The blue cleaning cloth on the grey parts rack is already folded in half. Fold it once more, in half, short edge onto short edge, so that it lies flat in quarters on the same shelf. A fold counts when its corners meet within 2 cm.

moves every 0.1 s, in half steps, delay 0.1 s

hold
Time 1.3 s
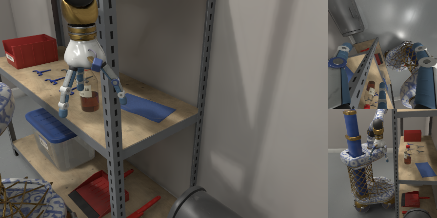C528 R456582408500600500400500502142t500418647i571541647m429541647e398506464

R500498500
hold
Re497508501
Re496514499
Re496518499
Re496520499
Re494524498
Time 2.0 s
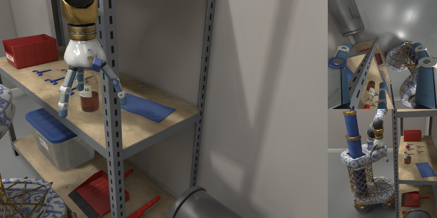C528 R456582408500600500400500502142t500418647i571541647m429541647e398509464

Re495528497
R500498500e495530497
Re495534497
Re496536495
Re496536495
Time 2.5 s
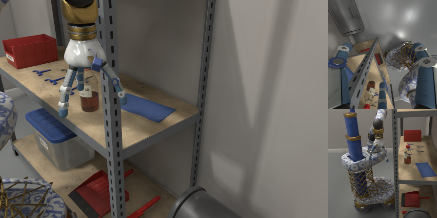C528 R457581408500600500400500502142t500418647i571541647m429541647e396517463

Re496536495
Re497538493
Re498540492
Re498540492
Re499540490
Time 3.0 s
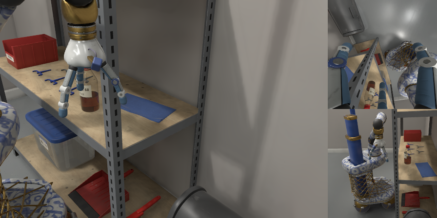C528 R457581408500600500400500502142t500418647i571541647m429541647e395527462

R498500499e499542490
Re501544488
Re502546487
Re503546485
Re504546483
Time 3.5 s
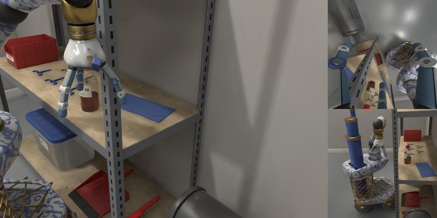C528 R456581408500600500400500502142t500418647i571541647m429541647e395541458

Re506540484
Re503530488
R499502502e502522489
Re503518492
hold
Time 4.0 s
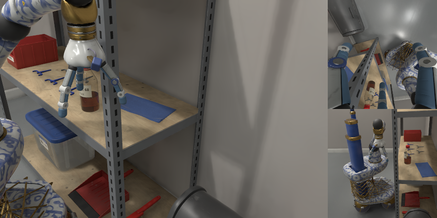C528 R456582408500600500400500502142t500418647i571541647m429541647e396549455

hold
hold
hold
R480504508498488499500t500502501i498499501m502499501
R456510519498474499500t500506502i492496503m508496503
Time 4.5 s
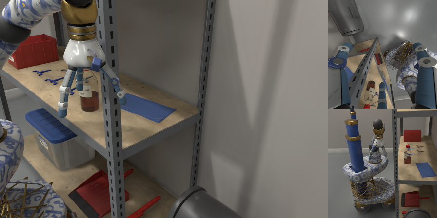C528 R455582408500600500400500499142t500418647i571541647m429541647e395547457

R431512531498462499500t500502500i499499500m501499500
R415516537498452499500t500506502i492495503m508495503
R407518542497446501500t500499499i502501498m498501498
R409520543497444501500t500501500i499500500m501500500
R415520544497444501500t500508501i490494502m510494502
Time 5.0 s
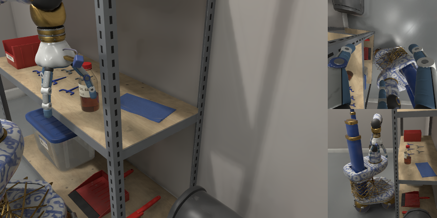C528 R433587419502600498411501454137t500423648i566538648m434538648e365530468

R422520544497446501500t500502499i499500499m501500499
R433520547499446502500t500502498i500500498m500500498
R444520544500446500500t500500498i503502497m497502497
R463522545500446500500t500502499i500500498m500500498
R479522549497444501500t500505501i495497501m505497501
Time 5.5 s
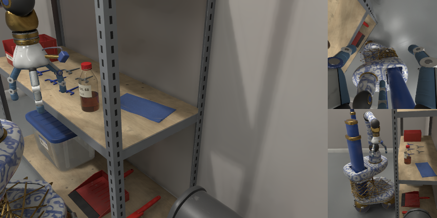C528 R417592430505600498442501418129t500428647i563536647m437536647e340527463

R497522551496444502500t500514502i482490503m518490503
R511524548496446502500t500504500i497498500m503498500
R527526549497446501500t500502500i496498500m504498500
R540524551499446502500t500507500i491494500m509494500
R554526553497446501500t500499499i502501498m498501498
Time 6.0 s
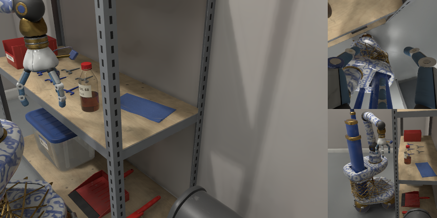C528 R421599446505600496498497400107t500437648i552530648m448530648e338528461

R565528553497446501500t500502499i497498499m503498499
R570528554497446501500t500497499i506503498m494503498
R572528555496446499500t500502499i501501499m499501499
R569528558496444499500t500501500
R570530561497444501500t500503500i498499500m502499500
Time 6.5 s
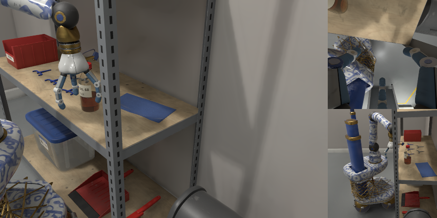C528 R438606459505600495544493411107t500438646i553530647m447531647e353528470

R568530560498448499500t500505500i495497500m505497500
R567530562498448499500t500503500i498499500m502499500e558522532
R563530564497450501500t500503500i495497500m505497500
R561532567496452502500t500509500i488493500m512493500
R558532568496454502500t500502500i499499500m501499500
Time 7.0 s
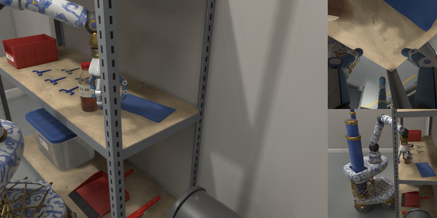C528 R456615476506600495582492444096t500443647i548528647m452528647e371533482

R557532567497454501500t500504500i493496500m507496500
R552532566497456501500t500498500i504502500m496502500
R551530568497456501500i501501500m499501500
R549530567497456501500t500501500
R548530565497456501500t500503500i499500500m501500500
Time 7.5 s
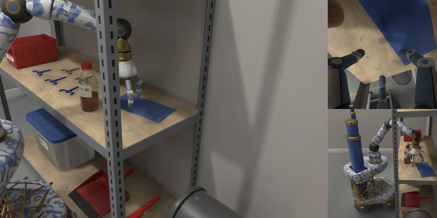C528 R471624495506600493599493485089t500446647i545526647m455526647e386543491

R544528563497458501500i496497500m504497500
R542528559497462501500i499499500m501499500
R537524549497468501500t500503500i497498500m503498500
R527516535497476501500t500501500i501501500m499500500
R512508518
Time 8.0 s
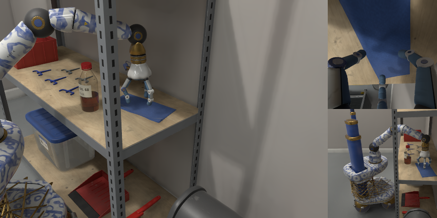C528 R482632511506599492598496521082t500450647i542524647m458524647e399556498

R503502507i501501500m499501500
R500498500501500498500
hold
hold
hold
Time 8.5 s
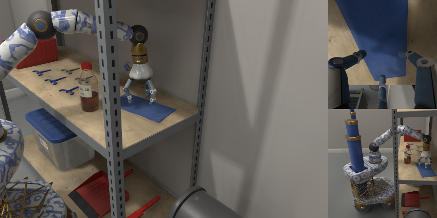C528 R484632512507599492597495524084t500450647i543525647m457525647e400558499

R499502502
R497506501
R496508502
R494508501502500501500
R494508501
R497508501
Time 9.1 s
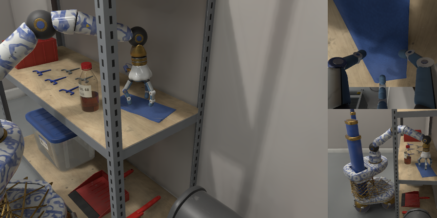C528 R482634513507600493597495523084t500450647i543525647m457525647e400558499

R496508502
R496508499
R497508501
R500510500
R500512500
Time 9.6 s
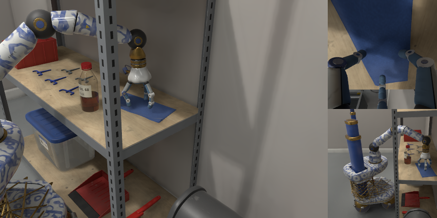C528 R482637513507600493597495523084t500450647i543525647m457525647e400558499

R500510500
R500510500
R500510500
R500510500
R500500500
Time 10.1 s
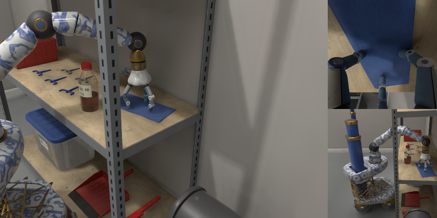C528 R482639513507600493597495523084t500450646i543525646m457525647e400558499

hold
Rt500499500
Ri501500500
R500500500
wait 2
R500504500
R501504498500494500500
R504504498500486500500
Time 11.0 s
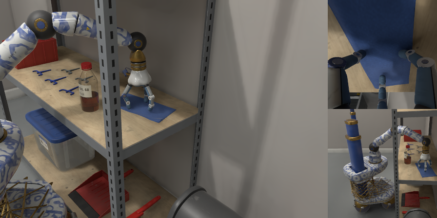C528 R482639513507600493597495524084t500450646i543525646m457525647e400558499

R506504494498480499500
R509504489498472499500
R511504488500466500500i501499501
R511502488498464499500t500501501i501499501
R509502487498464499500
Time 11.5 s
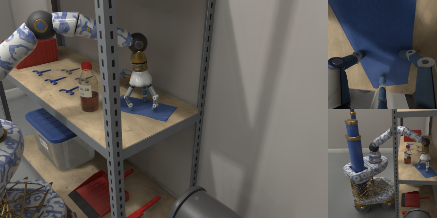C528 R484639511508600495588495547085t500449646i544526647m457525647e401558497

R508504488498464499500i500498500
R507504486500464500500
R507504486500464500500t500499500
R506504484498464499500t500499499
R504504486498464499500
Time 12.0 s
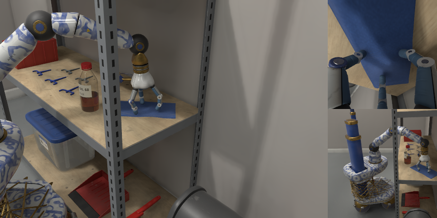C528 R486639508510600498567495574084t500450647i544525647m457525647e402557492

R504504483500464500500
R499502483500466500500i499499501
R496502481498466499500
R496504481498464499500
R494504479498464499500i500498500
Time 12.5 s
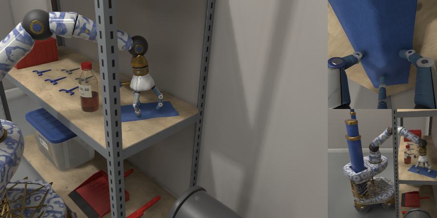C528 R486639503510599502540494592084t500450646i543526647m457525647e402556487

R488504478498464499500
R482504476498464499500
R478504471498464499500i501497500
R467504466497466501500
R453504462497472501500t500500501i502497501
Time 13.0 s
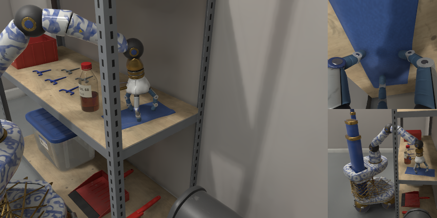C528 R480639496509599505504495600083t500450646i542525646m457525647e398550480

R447504460500480500500i503498501
R446504462500488500500
R448504466i504499501
R454504472499498502500
R460504473499498502500i504500501
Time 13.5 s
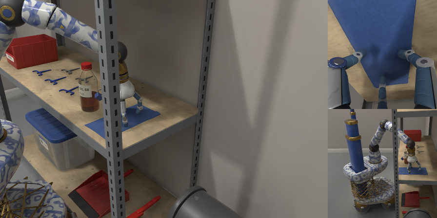C528 R468639487509599506494494600083t500450647i542524647m457525647e389542475

R463504476i504500500
R468504479i504500500
R474504485t500500499
R483504489
R492504494i503500500
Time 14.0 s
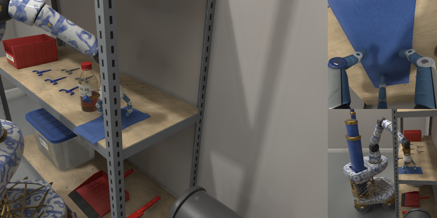C528 R459639482508599506493495600084t500450647i544525647m457525647e382538473

hold
hold
R496490495505508496500t500501500i500500501m501499500
R489478488511516491500t500502501i498499501
R477470480515522488500t500505500i492497499m506496499
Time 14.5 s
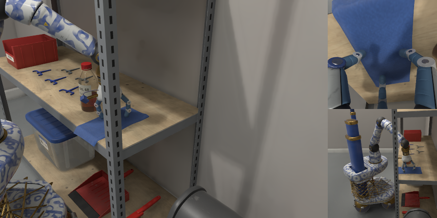C528 R457636481512599510499490600084t500451646i545525647m457525647e378536471

R470468473519526489500t500510499i486493498m513493498
R471476471523532494500t500501500i499500500m501500500
R475488473527536499500i502502501
R476494474532538502500i505503501m494503501
R475496473534538503500
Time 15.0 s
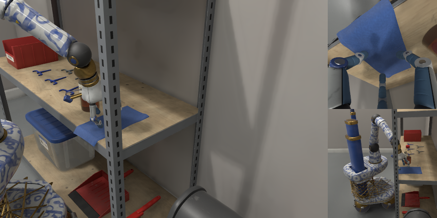C528 R450631474523594527529467590076t500454647i540523647m461523647e366531467

R475498473533540505500m499500500
R472496474533540505500t500501500i500500499
R470498470534540503500
R468500469534540503500i499500500m501499500
R468502472534540503500
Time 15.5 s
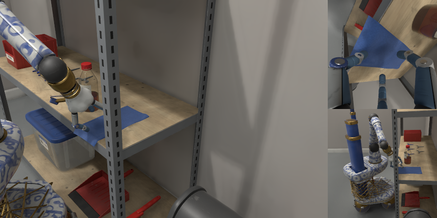C528 R442630467534583545560444557076t500454647i540523646m460523647e360530463

R472502474531538504500m501500500
R473504475533538505500t500501500i499499500m501500500
R475506476534540503500
R477510477534540503500t500504499i495497499m505497499
R477514480534538506500t500502500i499499500m502499500
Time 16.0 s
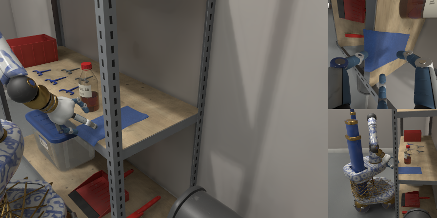C528 R435631460551568552575435511073t500456646i538522646m462522646e358529461

R478528478538532508500t500504500i496497500m504497500
R480542479542528509500t500500501i499500500m501500500
R487552487544526510500i500501500m499500500e566534433
R495554497544524510500t500499500i501501500m499501500
R505552503539520507500m499500500
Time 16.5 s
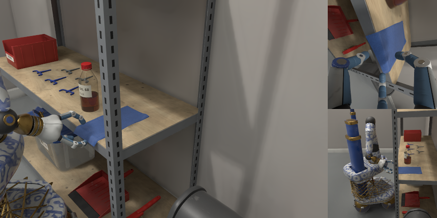C528 R432642456562550560577447465069t500457647i536521646m464521646e372537446

R511542509529514503500
R513526513517508499500
R514510514508502498500
R509502511
hold
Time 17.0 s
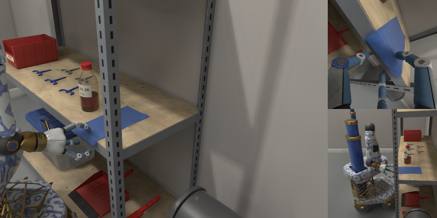C528 R435648459566541563575454452069t500457647i536521646m463521646e382544439

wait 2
R501498503
R501498506
R502498508
R502498508500502500500
R503498507
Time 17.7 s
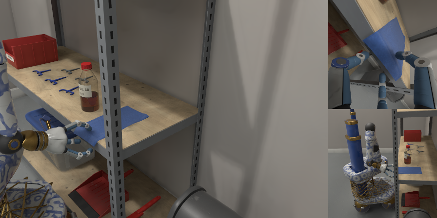C528 R435648460566541563574454452069t500457647i536521646m463521646e381544440

R504498505
R504500505
R504500505
R500500500
hold
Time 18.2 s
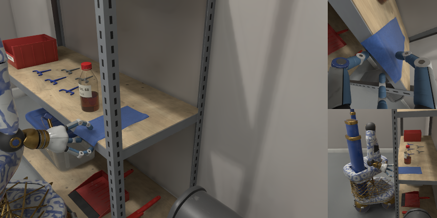C528 R436648461567541562574454451069t500457647i536521646m463521646e381543441

hold
hold
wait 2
R500496500
R498490499t500502500i499499500m502500500
R497488498t500504500i496497500m505498500
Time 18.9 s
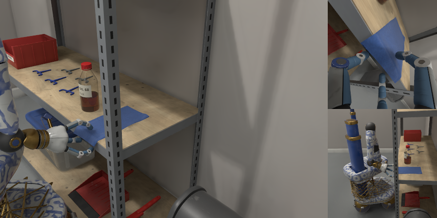C528 R436647461566541563574454451069t500457647i536521646m463521646e381543441

R495486497t500508499i491495499m509495499
R494484494t500502500i499499500m501499500
R493484493t500505500i497498500m503498500
R494484494t500501500
R497486498t500506498i491495498m508495498
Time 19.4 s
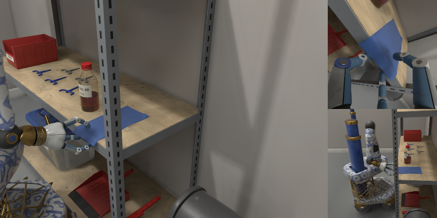C528 R434644460566541563574454451058t500463646i532518646m468518646e378540442

R500490500t500511497i485491496m515491496
R502492504t500513496i483491494m517491494
R504494505t500511497i487493495m513493495
R504496505t500509498i491495497m509495497
R505498503t500506499m506497499
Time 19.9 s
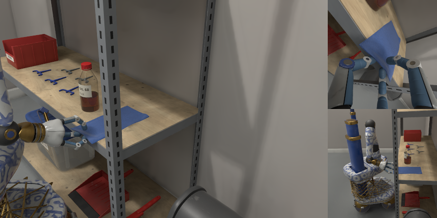C528 R434641460566541563574454451022t500477643i515509641m485509641e375539444

R502498501t500505500i496497500m504497500
Rt500504500i496497500m504497500
R498500499t500504500i496497500m504497500
Rt500505500i495498499m505498499
Rt500505499i495498498m505498498
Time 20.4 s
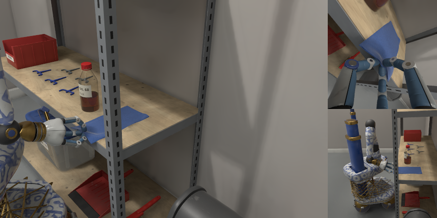C528 R435641460566541563574454451006t500486642i508504641m492504641e375539445

Rt500505499i494498498m506497498
Rt500504499i493497498
Rt500504499i493497497m507497497
Rt500505498i492496496
Rt500506498m508497496
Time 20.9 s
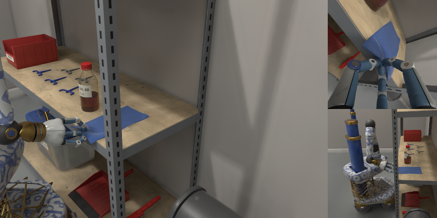C528 R435641460566541563574454451003t500489643i508503642m492503642e375539445

R500498500
R500494500m508496496
R500492500i491496496m509496496
R502494501499500502500t500506497
R502492501497500505500i490495495
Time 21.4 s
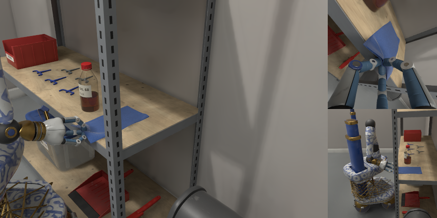C528 R435640460566541563574454451003t500489643i508504642m493503642e375538445

R501488503493500507500t500507497m509496495
R502478504488498511500
R506472506486498514500
R509462511481500518500t500507497i489495494m510495494
R513454516476500522500
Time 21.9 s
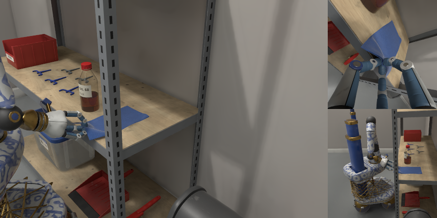C528 R436634461561554558579458456002t500490644i508504643m493503643e363531457

R520450521474500524500
R525452524474500524500t500508496
R523460523478502519500
R520470521483502515500
R513482513491500511500
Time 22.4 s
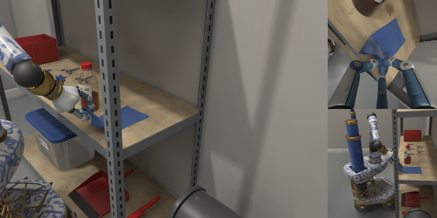C528 R441623467548576544587466465002t500490644i508504643m493503643e350528467

hold
hold
hold
hold
hold
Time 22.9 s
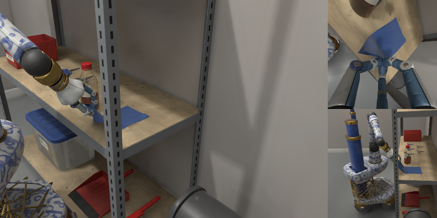C528 R442621468545579542588468466002t500490644i508504643m493503643e350528467

hold
R508492510494500506500
R517486518488502511500
R526480529483502515500
R532478536478500519500
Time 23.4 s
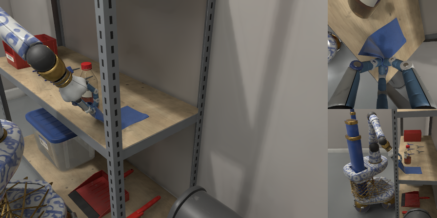C528 R444620471541584536590471467002t500490644i508504643m493503643e350528468

R537480539476500522500
R538484540478502522500
R538492540478502522500
R538496540477500521500
R539502538477500521500
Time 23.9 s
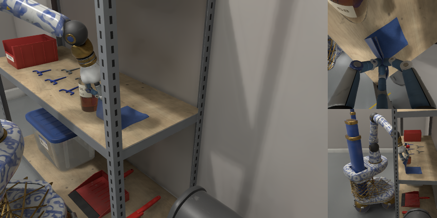C528 R453616480523595519594483472002t500490644i508504643m493503643e361530469

R538508537477500521500
R536516536477500521500
R533520537477502521500
R531526533477502521500
R529530529479500520500m510495494e575554531
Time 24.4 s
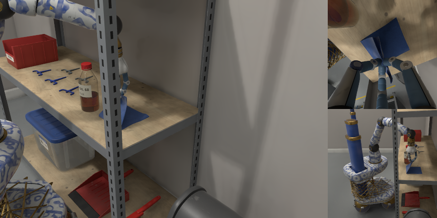C528 R463619490502600497597497474002t500490644i508504643m493503643e383538476

R525538527487500513500e558546522
R521544523
R515544517
R511542509
R506534506
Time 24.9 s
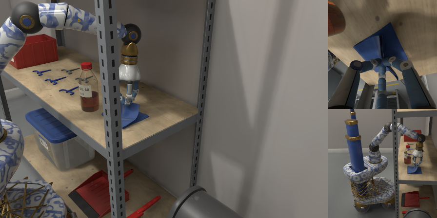C528 R469631496492599486597504474002t500491644i508504644m493503643e398550483

R502526504
hold
R500502500
R500500500
hold
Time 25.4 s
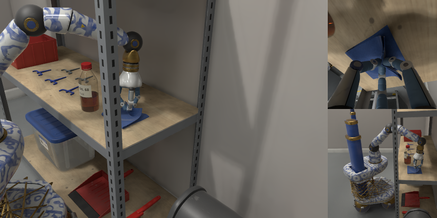C528 R470636497493599486597504474002t500491644i508504644m493503643e399551483

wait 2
R502500501t500507497m510495495
Rt500506497i490495495m509496495
R503498502m508496496
R502498504t500502499i494498497m504498498
R502498504t500497501i501502500m498502501
R502496504501500498500t500490502i509506502m490507503
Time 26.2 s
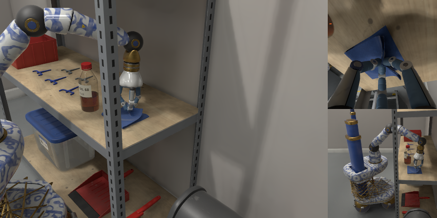C528 R471635497493599486597504474002t500490644i508504644m493503643e400552483

R503494502504500498500t500493502i506505502m492506503
R505492503505500496500t500490501i510506502m489507502
R504490505506500494500t500497501i504503501m496503501
R504484505506500494500t500493500i507504500m493504500
R504474505507500493500t500497500i503501500m497501500
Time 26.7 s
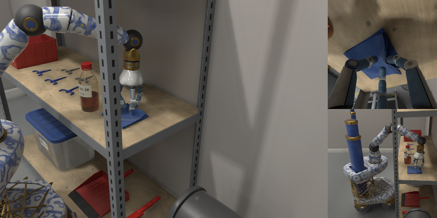C528 R472633499496599490597501474026t500479647i518511646m482511647e398550482

R504466505509500489500t500492500i507504500m493504500
R502460501512498489500t500497500i502501500m498501500
R496452495516498487500t500493500i506504500m494504500
R489446488518500483500t500498500i502502500m498501500
R478440478522500481500t500493500i507504500m493504500
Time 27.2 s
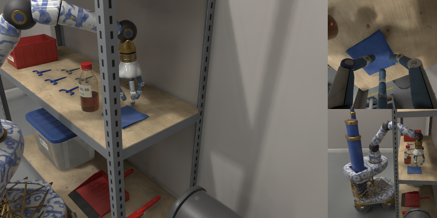C528 R472622499508600502597493475042t500471647i525514646m475514647e388542477

R471442468525500481500t500498500i503501500m497501500
R460450456525498481500t500493500i507504500m493504500
R449460447524498482500t500498500i502501500m498501500
R442470439520500484500t500493500i506504500m494504500
R438480437519500486500t500498500i502501500m498501500
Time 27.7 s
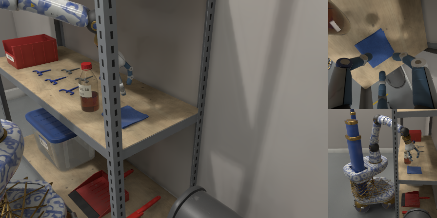C528 R463609490525594522594482473055t500464647i531518646m469518647e369532469

R436484433518498488500t500493500i506504500m494504500
R436488433515498488500t500498500i502501500m498501500
R437490432515500488500t500493500i506504500m494504500
R437490432517498489500t500498500i502501500m498501500
R446492444514498490500t500493500i506504500m494504500
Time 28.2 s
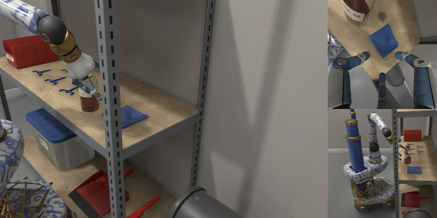C528 R446605472538585537591473469067t500458647i536521646m464521647e347527469

R460494459509498494500
R480498479504498498500i504502500
R494500494m498501500
hold
hold
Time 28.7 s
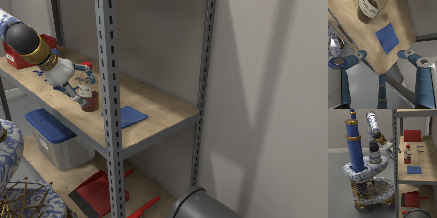C528 R437603463542579544590470468081t500452647i542524646m459524647e341527470

hold
R500500500
hold
hold
hold
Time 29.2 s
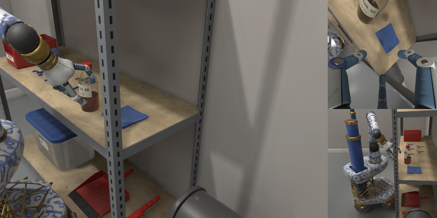C528 R437603463542580544590470468081t500451647i542524646m458524647e341527470

hold
hold
hold
hold
hold
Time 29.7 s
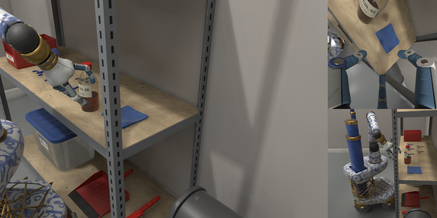C528 R437603463542580544590470468081t500451647i542524646m458524647e341527470

done
